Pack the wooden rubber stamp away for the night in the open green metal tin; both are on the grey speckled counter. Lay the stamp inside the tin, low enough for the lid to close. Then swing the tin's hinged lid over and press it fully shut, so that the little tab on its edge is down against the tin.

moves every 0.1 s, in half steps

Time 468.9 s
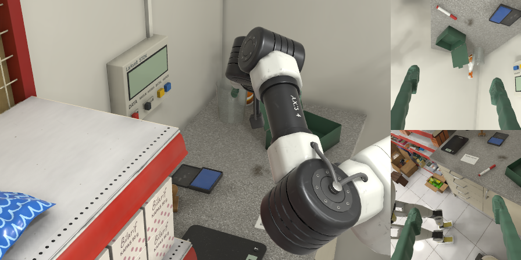C529 R689642583432565466464511593124e808617582 L541630523524561576404501529124e539611395

hold
L498506506498496499500
L492514516496488499500
L486526527495480496500
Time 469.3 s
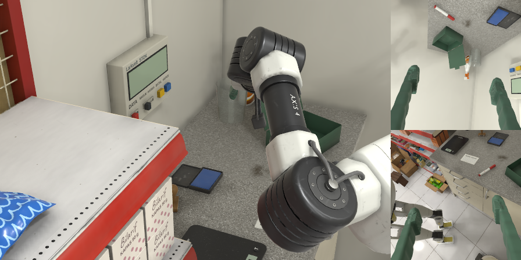C529 R689642583432565466464511593124e808617582 L540632525520562576403503523124e539610396

L480536535493474495500
L478542541491470495500
L477542545491466495500
L477544545491466496500
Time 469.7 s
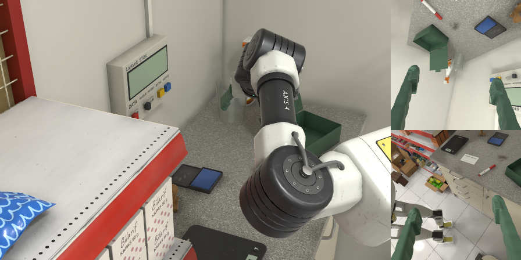C529 R689642583432565466464511593124e807617582 L535642534505567575400508500124e533611404

L477544545491466496500
L475544544491464495500
L475546544491464495500
L480536535493472497500
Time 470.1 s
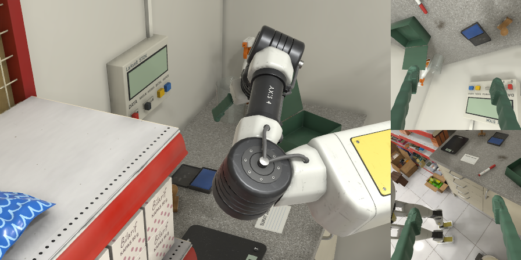C529 R689642583432565466464511593124e807617582 L530651544490571569404512474124e523618422

L488522521496484500500
L492512510496490500500
L495510507496490499500
L495512509498490499500e491514529
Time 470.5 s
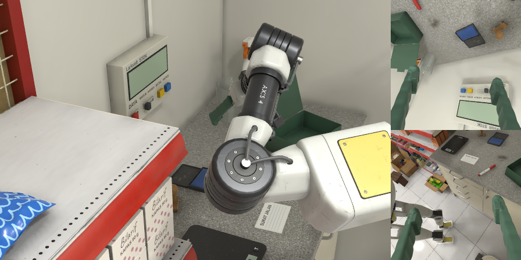C529 R689641583432565466464510593124e808617582 L528654547485573566407512466124e519625433

L494514510498492499500e493504523
L493512512496492499500e493498523
Re503498499 L494512510496490499497e497490520
L494512510498490499500e495488518
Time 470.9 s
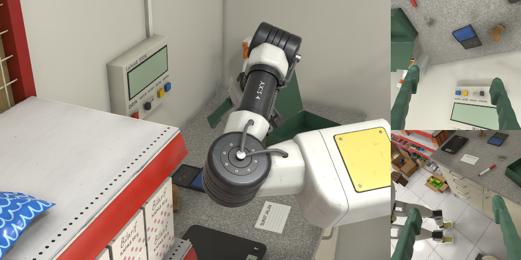C529 R689642583432565466464511593124e808617582 L526658549481575564409512460124e518624438

L492512510498488499500e495488519
Re503498499 L489512511496488499500e497484518
L491516512496488499500e495486518
Re497510503 L491514512496488499500e497484520
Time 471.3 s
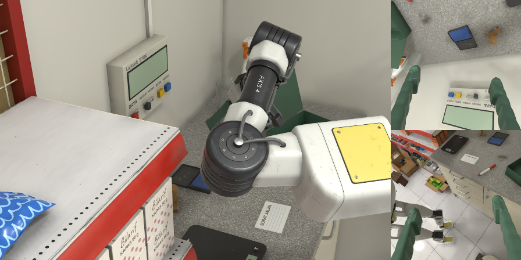C529 R689642583432565466464511593124e808616582 L525660551477576561413512452121e517622442

L491514512496488499497e497484520
Re499502502 L485524516495482496500e499478532
Re500500500 L479534522493474495495e499468547
L472540522491470495500e502466556
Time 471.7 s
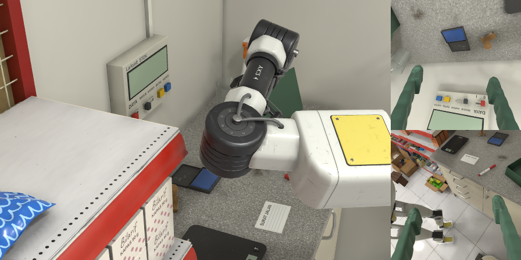C529 R689642583432565466464511593124e807617582 L521666556470580553423512438113e517616449

L471542521491466495494e504464562
L468542518491466496500e506464562
L467542513489466496493e508468563
L468540511491466495500e511476566
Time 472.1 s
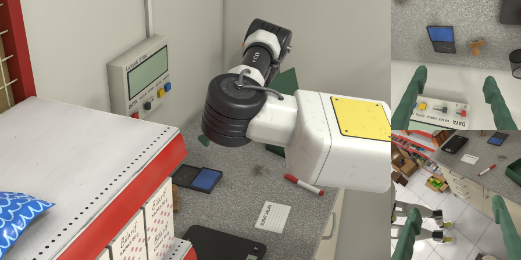C529 R689642583432565466464511593124e807617582 L513676559462585538442510419100e518609463

L468540511491466495492e511478560
L467542509491466496500e513480561
L467542509491466496493e517478562
L467544509490468494500e519482563
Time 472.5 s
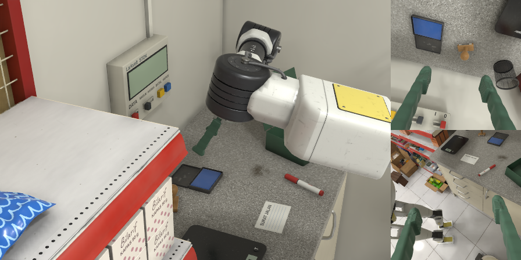C529 R689642583432565466464511593124e807617582 L506685562458588521466506406086e521604476

L464546510491468495494e524480567
L459558508493468495500e523492564
L454574508493472497500e518520565
L454580508494480498500e509536550
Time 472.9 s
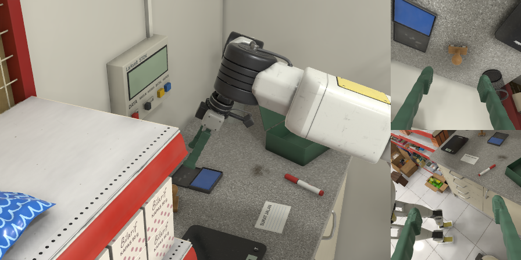C529 R689641583432565466464510593124e807617582 L496699564459591505488500401080e525604491

L459580506e503540527
L470568501
L480546501
L489526500
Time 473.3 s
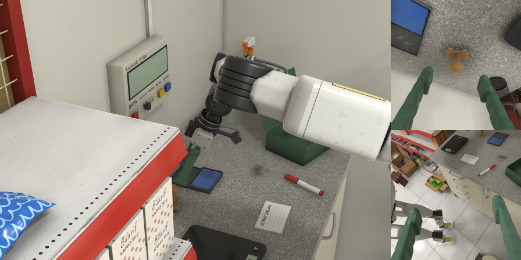C529 R689642583432565466464511593124e807617582 L490712564459591504490500401080e526611496

L497510501
hold
hold
L498502499500498500500
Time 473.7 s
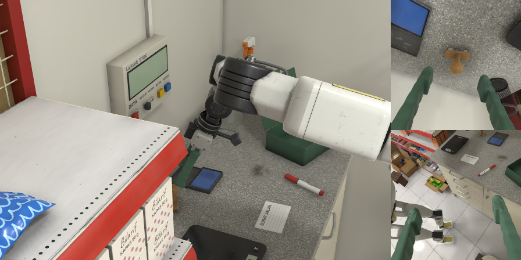C529 R689642583432565466464511593124e807617582 L490713564459591504490500401080e526612495

L491518501500494500500
L481536504500490500486
L477548504500492500500
L477552504500496500476e502542511
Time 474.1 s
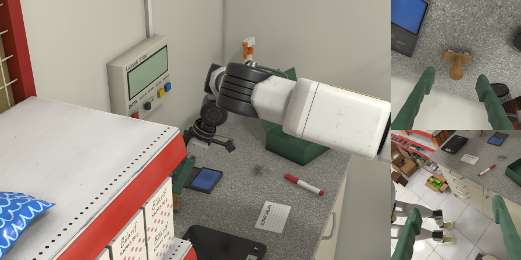C529 R689642583432565466464511593124e807617582 L486721565459591501495500400068e527617499

L480546501
L484534498
L492516499
hold
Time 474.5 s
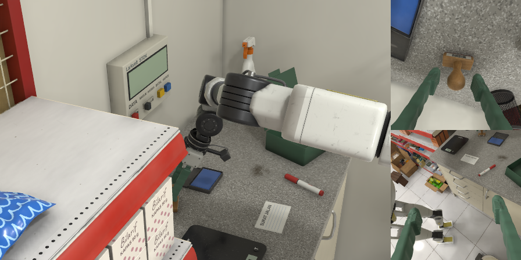C529 R689642583432565466464511593124e807617582 L483727565459591502496500400056e527623501

L500500500
L498500499500500500460
L498500499500500500460
L500500500500500500460
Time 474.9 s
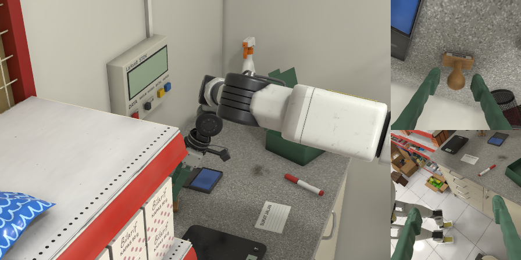C529 R689642583432565466464511593124e807617582 L483727565459591502496500400051e527623500

L500500500500500500460
L500500500500500500460
L500500500500500500468
hold
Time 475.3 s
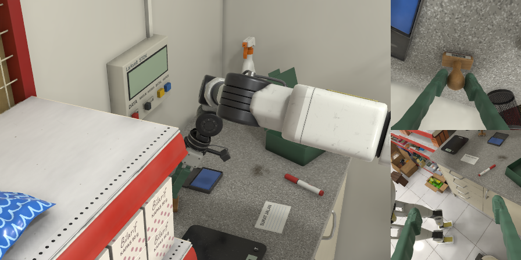C529 R689642583432565466464511593124e807617582 L483727565459591502496500400029e527623501

hold
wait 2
L503478503501498498500
L510454506503496497500
L526436516505490493500
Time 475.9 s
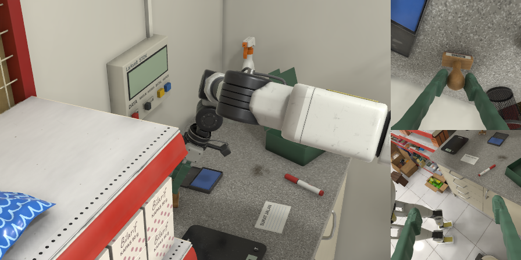C529 R689642583432565466464511593124e807617582 L484722566460591502497501400029e527620499

L545428528504484489500
L562430539506480485500
L572440547509476482500e522468532
L579458552509476482500e530462544
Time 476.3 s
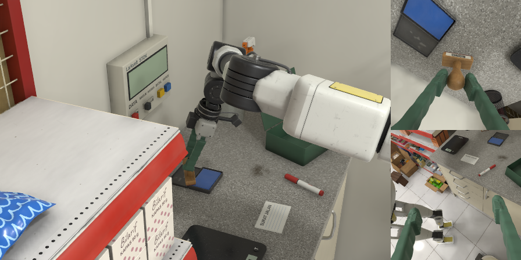C529 R689642583432565466464511593124e807617582 L494709572467595502510506401029e530613504

L584472556509478482500e535462548
L587484559509478482500e534480545
L589494558508478484500e534488545
L589500558508478484500e534494541
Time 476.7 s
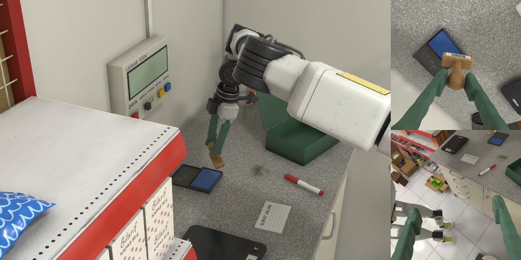C529 R689642583432565466464511593124e807618582 L516704586481598504530510405029e538608514

L590498560509480482500e531502537
L591502558509480482500e529510537
L589502558508478484500e531510536
L588496561510478485500
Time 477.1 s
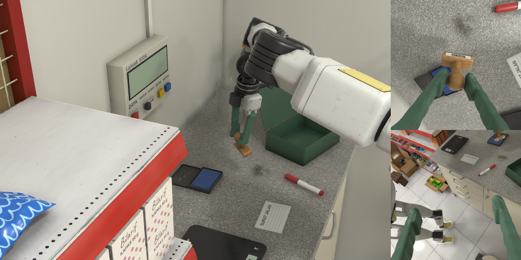C529 R689641583432565466464511593124e807617582 L536703599492599509547511412029e545609522

L589502560510480485500
L588500561510480485500
L588500561509480482500
L585498564509480482500
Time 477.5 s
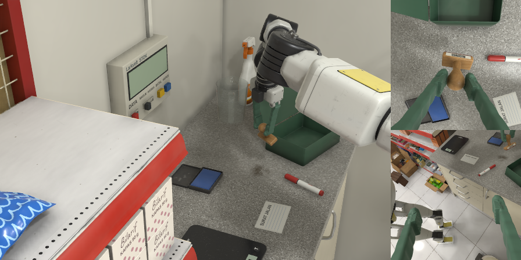C529 R689642583432565466464511593124e807617582 L555704613502599515562510422029e552613530

L584500566510478485500
L582500570510478485500
L580502571510480485500
L579504573510480485500
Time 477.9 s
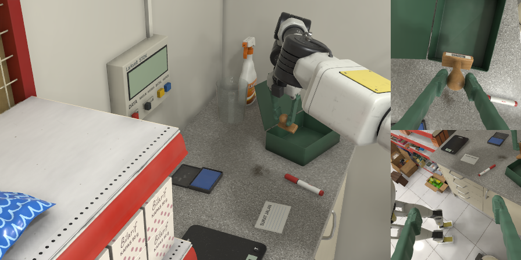C529 R689642583432565466464511593124e807617582 L573704628511597523575507434029e563617539

L577508572510478485500
L571516566510480485500
L563524558509482486500
L545524545506486490500e543522516
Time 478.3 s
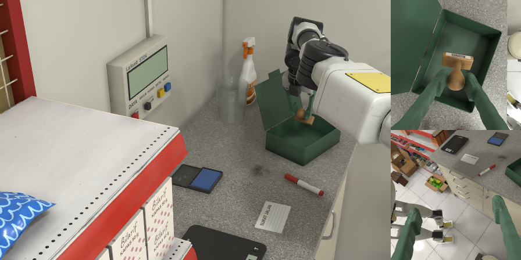C529 R689642583432565466464511593124e807617582 L588706641517594530583502445029e578624546

L529516530505490493500e528512511
L513508516e510510502
Le501504498
hold
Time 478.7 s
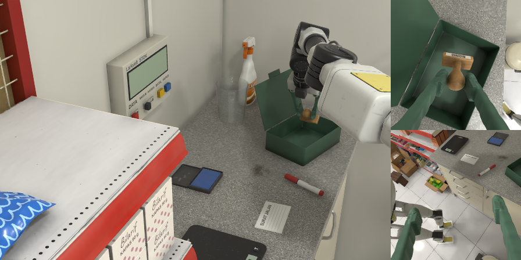C529 R689642583432565466464511593124e807618582 L594710647519592533587500450029e582626548

hold
L500522500500500500500
L499546502
L500562504
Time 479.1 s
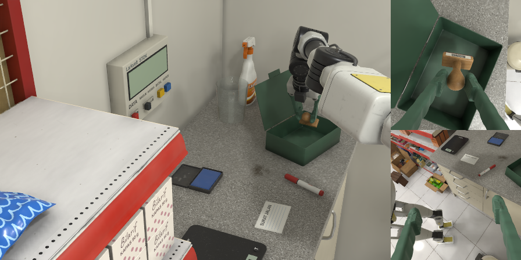C529 R689642583432565466464511593124e807618582 L593715647520592533587500450029e583629548

L500566504
L499558502
L498544499
L494530493
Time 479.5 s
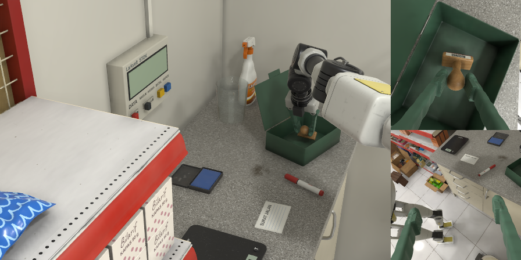C529 R689642583432565466464511593124e807617582 L593726647520592534587500450029e588637549

L492522488
L489518485
L491520484
L493520485
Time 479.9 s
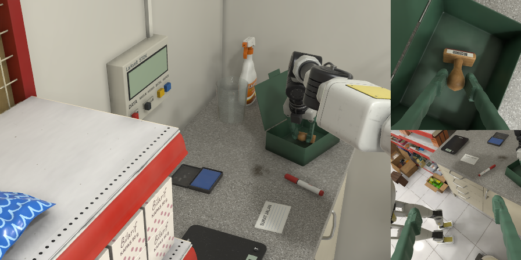C529 R689641583432565466464511593124e807617582 L591731644519592534587501450029e581639546

L497522486
L495524490
L495522490
L496514494
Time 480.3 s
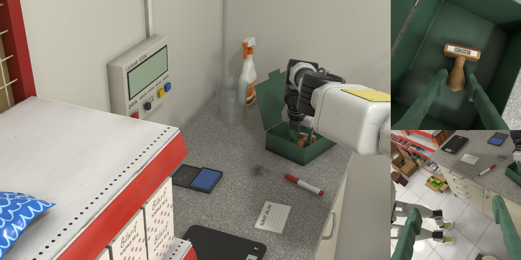C529 R689642583432565466464511593124e807618582 L590736642519592534587500450029e577642544

hold
hold
hold
L500500500500500500516
hold
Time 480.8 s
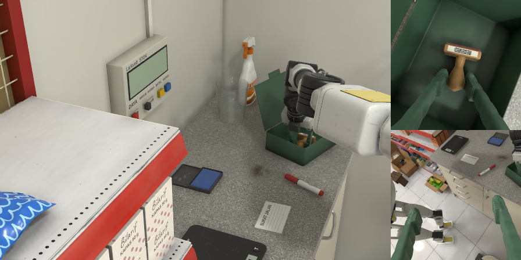C529 R689642583432565466464511593124e807617582 L590737642519592534587500450029e577642544

hold
hold
hold
hold
hold
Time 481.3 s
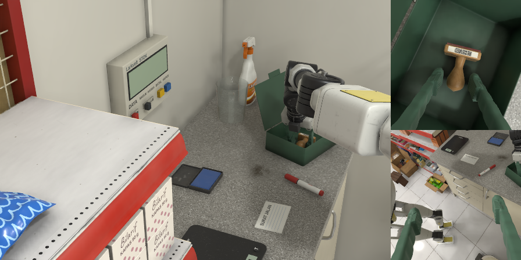C529 R689642583432565466464511593124e807617582 L590737642519592534587500450045e577642544

hold
L497478492
L490454486
L483434483501502503500
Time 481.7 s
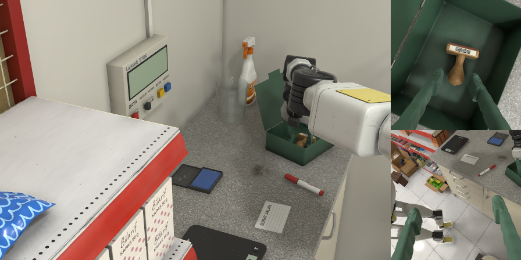C529 R689642583432565466464511593124e807617582 L589730640519592534587501450045e571639542

L481426482502504507506
L474414494503508514500
L472408506505512521513
L468404516505512527500
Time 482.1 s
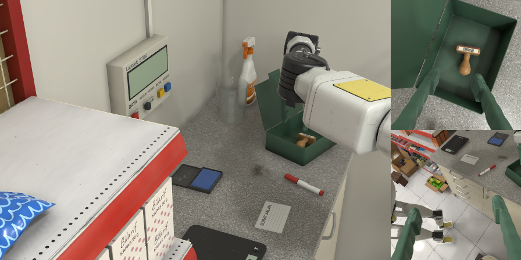C529 R689642583432565466464511593124e807618582 L583711639509593537582514445058e564628539

L464402521506514530507e519426505
L463400524508514531500e521424502
L460402526508514531504e525434503
L453416533506512528500
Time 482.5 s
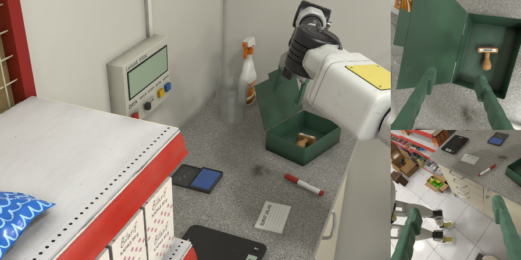C529 R689642583432565466464511593124e807617582 L574689645492590542570535438069e568612540

L446430546506510524500
L457464539503506514500
L470490529502502507500
L476502525e541506516
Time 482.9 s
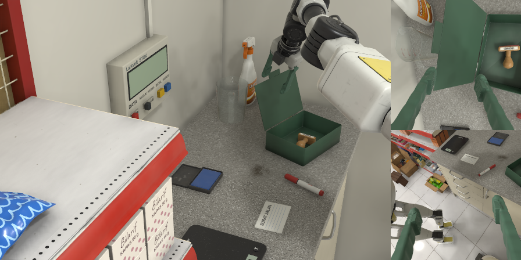C529 R689642583432565466464511593124e807617582 L565682652486589544564542436069e578609544

L476502523e546510515
L475504520e558530522
L478500524e564540522
L483502523502500501500e544540515
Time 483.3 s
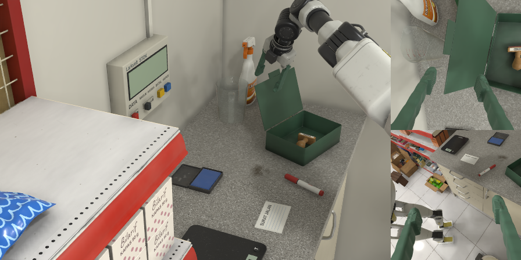C529 R689642583432565466464511593124e807617582 L560683657486589544564542436069e591615549

L485496522e517524506
L485500516e500514500
L491504507e496506499
L497502503
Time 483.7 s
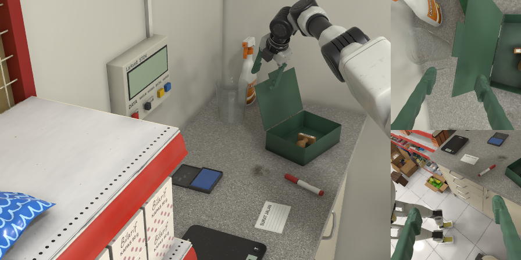C529 R689641583432565466464510593124e807617582 L558682659486588544564542436069e592618550

hold
hold
hold
hold
L500514500
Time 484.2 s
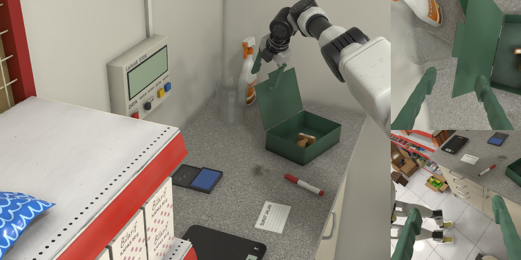C529 R689642583432565466464511593124e807617582 L558683660486588545564543436069e592618550

L499532502e492508499
L499542502e488510498
L497540501e499524502
L499538502e507532505
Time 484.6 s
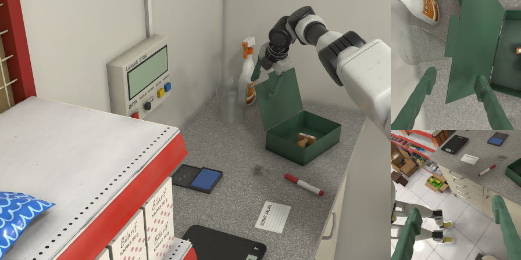C529 R689642583432565466464511593124e807617582 L558690660486588545564543436069e591622550

L503532499e502522501
L508510490e481476495
L516492480e456442487
L528482472e439436479
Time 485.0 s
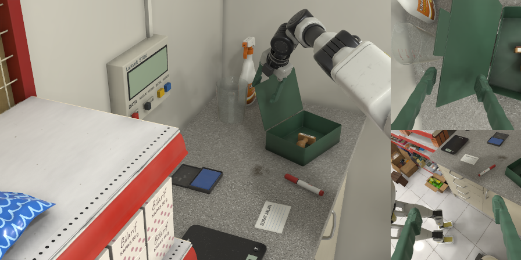C529 R689642583432565466464511593124e807617582 L559694658486588545564543436069e587618548

L538484463497500501500e442450473
L546482464497500501482e454460476
L559486469497500501500e476470489
L562490477495498502500e506482496
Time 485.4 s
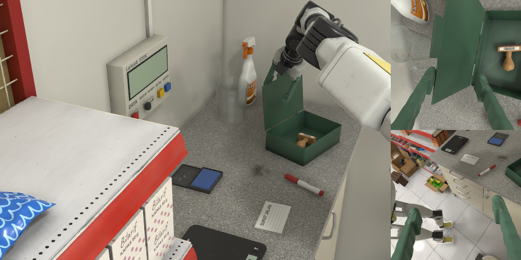C529 R689641583432565466464511593124e808617582 L570690651484588545564544436066e576608544

L539496487e511504504
Le502522505
Le497526503
Le497522501
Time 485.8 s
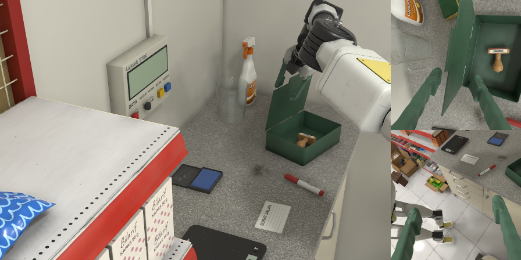C529 R689642583432565466464511593124e807617582 L575689649483589543564543436051e577611544

Le494522500
Le497524501
hold
Le500518500
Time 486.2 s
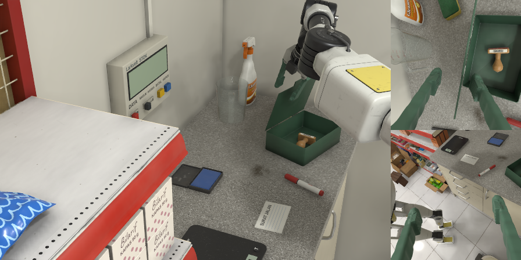C529 R689641583432565466464510593124e807617582 L575689649483589543564543436051e576615545

Le496530500
Le497524501
Le496526500
Le500524500
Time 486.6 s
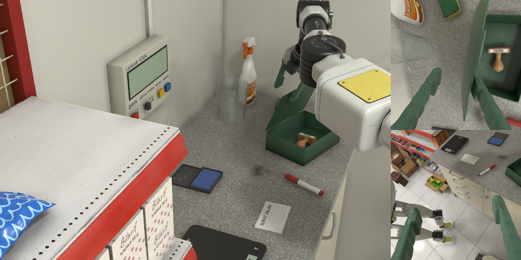C529 R689642583432565466464511593124e807618582 L575690649484589543564543436051e576620545

Le498526499
Le498524499
Le498526499
Le498534499
Le500544500
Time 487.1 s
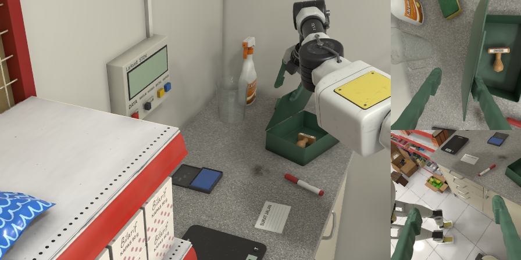C529 R689642583432565466464511593124e807617582 L575689649483589543564543436051e576623545

Le500552500
Le502562501
Le502572501
Le503566499
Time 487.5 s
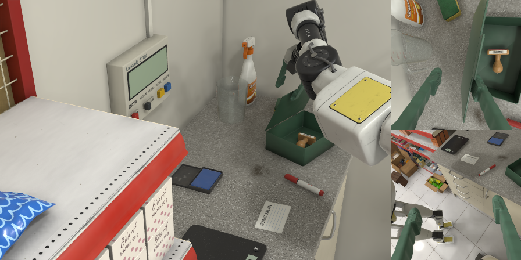C529 R689642583432565466464511593124e807617582 L575689650484589543564543436051e576628545

Le503548497
Le505544498
Le505536498
hold
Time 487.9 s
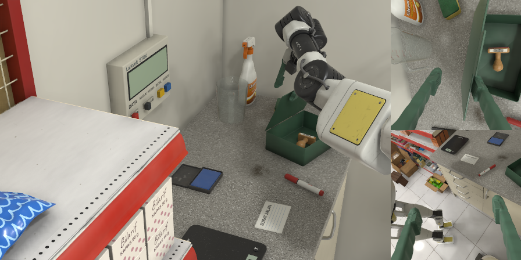C529 R689642583432565466464511593124e807617582 L574689649484589543564542436051e578637545

Le503526499
Le507532498
Le511544498
L500504500500500500500e510536497
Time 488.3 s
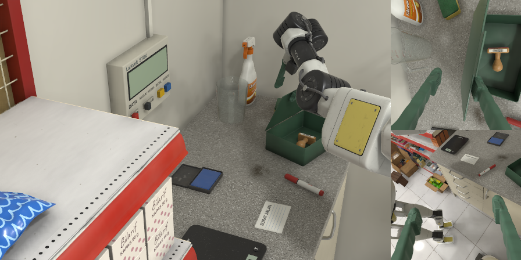C529 R689642583432565466464511593124e807617582 L574689649484589543564542436051e579642545

Le508530497
Le511532498
Le511532498
Le514532497
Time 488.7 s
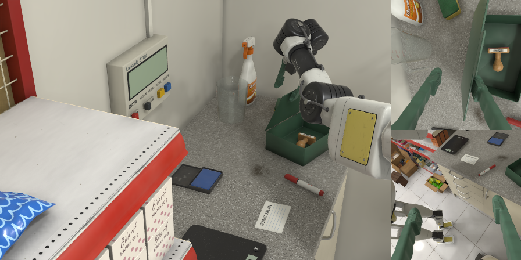C529 R689642583432565466464511593124e807617582 L574689649484589543564542436051e581648545

L502500501502500501494e517532496
L529504498499498504500e528528500
L562508496496496509500
L581514497497494514500
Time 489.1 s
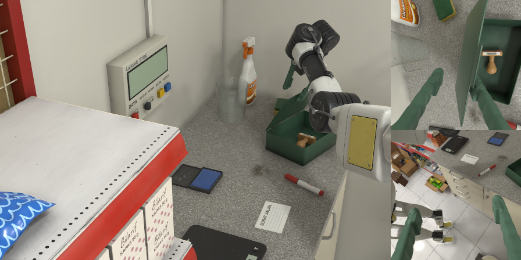C529 R689642583432565466464511593124e807617582 L583691648479589541563544436045e588654545

L579520494499494515500
L569532481501494515500
L558540471499494515500
L547548467500496511500
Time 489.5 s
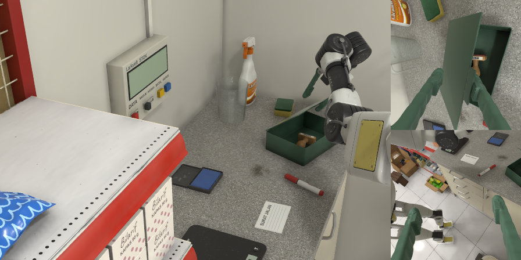C529 R689642583432565466464511593124e807617582 L598698644468586540561551439045e597663544

L536552469501496509500
L526556471501496509500
L519552479501496509500
L513548483502498507500
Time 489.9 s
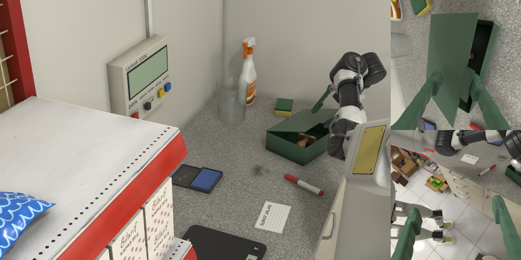C529 R689642583432565466464511593124e807617582 L603710638461583540559556442045e599673539

L511544489502500505500
L507540492503500503500
L504532495503500503500
L503526497
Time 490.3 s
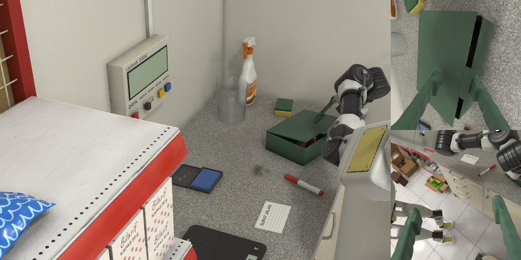C529 R689642583432565466464511593124e807617582 L605718637458581542557559443045e597676537

L503522499
L500516500
L498508499
L500504500
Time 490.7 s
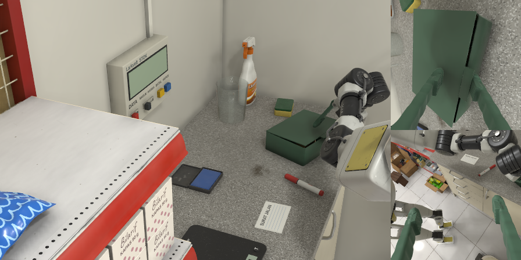C529 R689642583432565466464511593124e807617582 L605721636458581542557559443045e595677536

L500504500
L500504500
L500504500
L500504500
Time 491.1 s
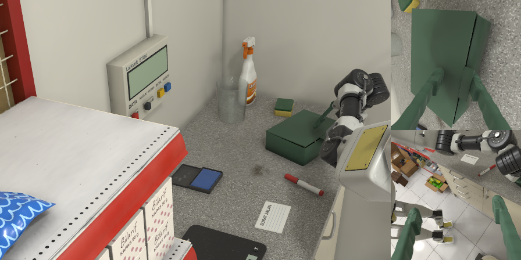C529 R689642583432565466464511593124e807617582 L605722636458581542557559443045e595677536

L500504500
L500504500
L500504500
hold
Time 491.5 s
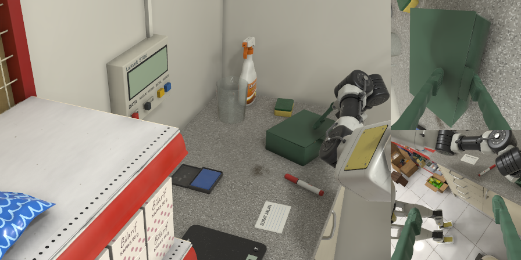C529 R689642583432565466464511593124e807617582 L605723636458581542557559443045e595677536

L500502500
hold
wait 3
L500502500
L500506500
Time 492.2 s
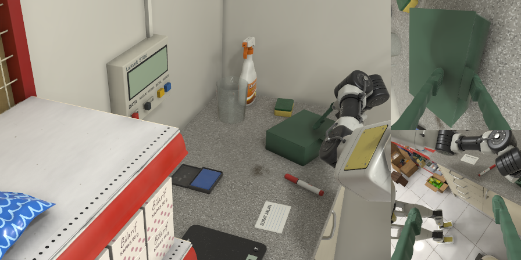C529 R689642583432565466464511593124e807617582 L605723636458581542557559443045e595677536

L500510500
L500512500
L500512500
L500510500
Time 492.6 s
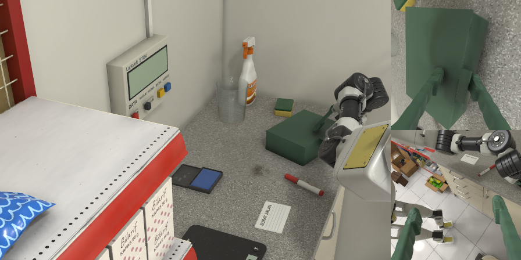C529 R689642583432565466464511593124e807617582 L605725636458581542557559443045e594677536

L500510500
L500512500
L499518502
L499522502
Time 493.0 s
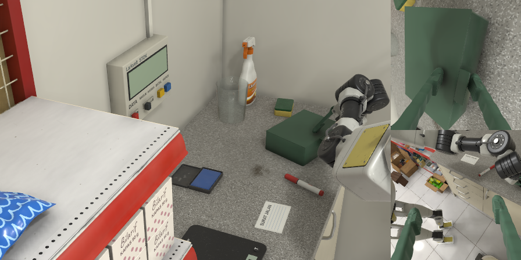C529 R689641582432565466464510593124e807617582 L605726636458580543557560443046e594677536

L499502502
hold
L499502502
hold
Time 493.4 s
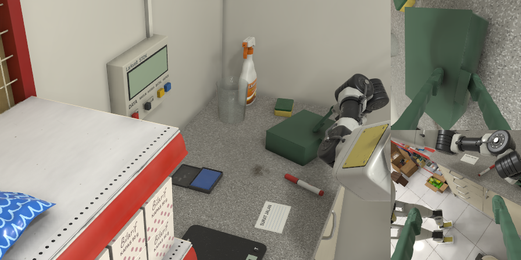C529 R689642583432565466464511593124e807617582 L605726637458580542557560443045e594677536

hold
hold
L507490492
L517474483498500499510
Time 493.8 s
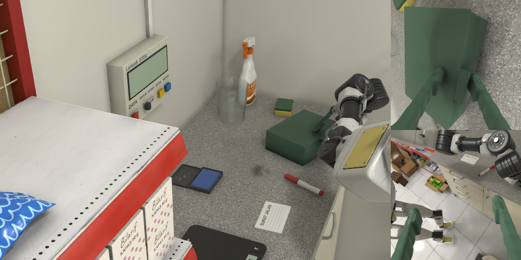C529 R689642583432565466464511593124e807617582 L606725636458581542557559443045e595678536

L524454477
L527440474500500500540
L527428474500498500534
L521426478
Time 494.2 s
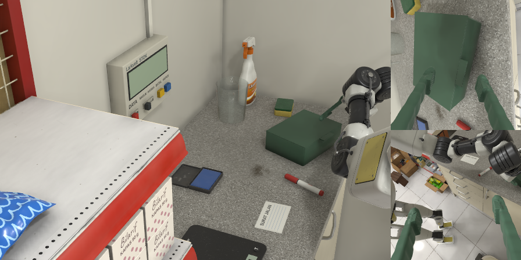C529 R689641583432565466464511593124e807617582 L611712630459581542557558443079e604683534

L511454487
L504486495e500506496
Le481508493
hold
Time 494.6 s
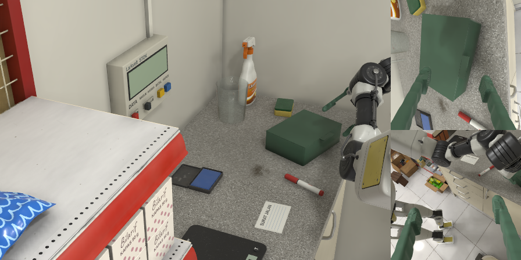C529 R689642583432565466464511593124e807617582 L613707629459581541558558443086e606685533

Le483506494
hold
Le483506494
hold
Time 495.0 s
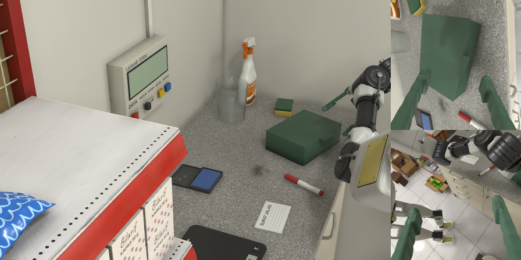C529 R689642583432565466464511593124e807617582 L613706629459581541558558443086e603686531

Le483504494
hold
Le484502496
hold
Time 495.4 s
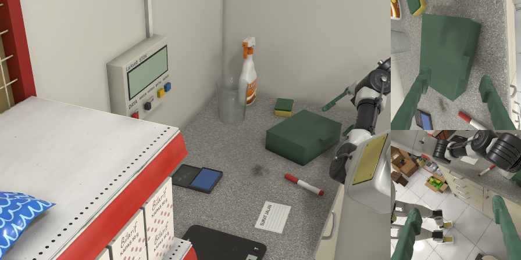C529 R689642583432565466464511593124e807617582 L613707629459581541558558443086e600686531

L501492498500500500526e487498499
L509466493
L511452487
L510468491
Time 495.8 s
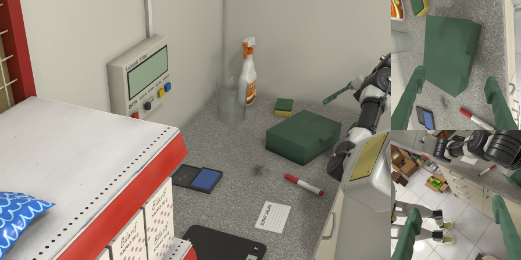C529 R689642583432565466464511593124e807617582 L614700627459581541558558443112e600685531

L503492497e493496502
Le487494501
hold
L500500500500500500512e490494503
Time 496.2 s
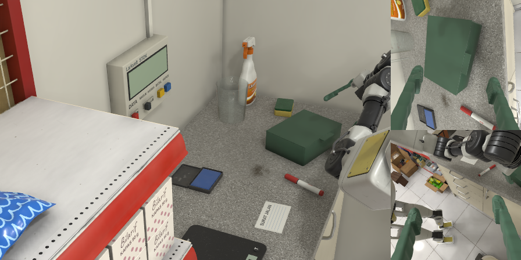C529 R689642583432565466464511593124e808617582 L615699627459581541558558443112e598684532

L503492497e490492505
L504480495
L504482495
L503492499
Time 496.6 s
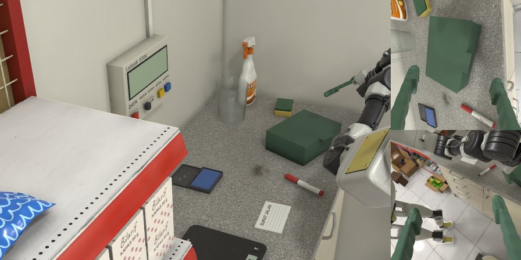C529 R689642583432565466464511593124e807617582 L615697626459581541558558443124e597682533

hold
hold
hold
hold
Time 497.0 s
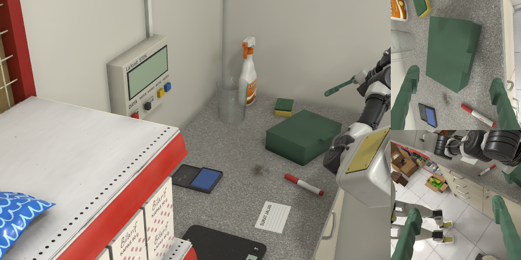C529 R689642583432565466464511593124e807617582 L615696626459581541558558443124e597682533

hold
hold
hold
hold
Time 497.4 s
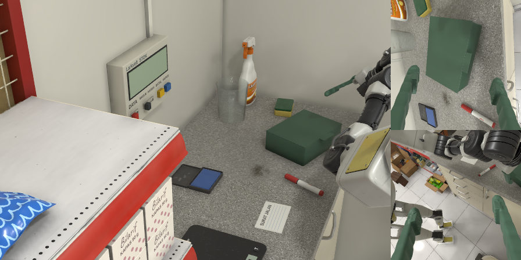C529 R689642583432565466464511593124e807617582 L615696626459581541557558443124e597682533

done
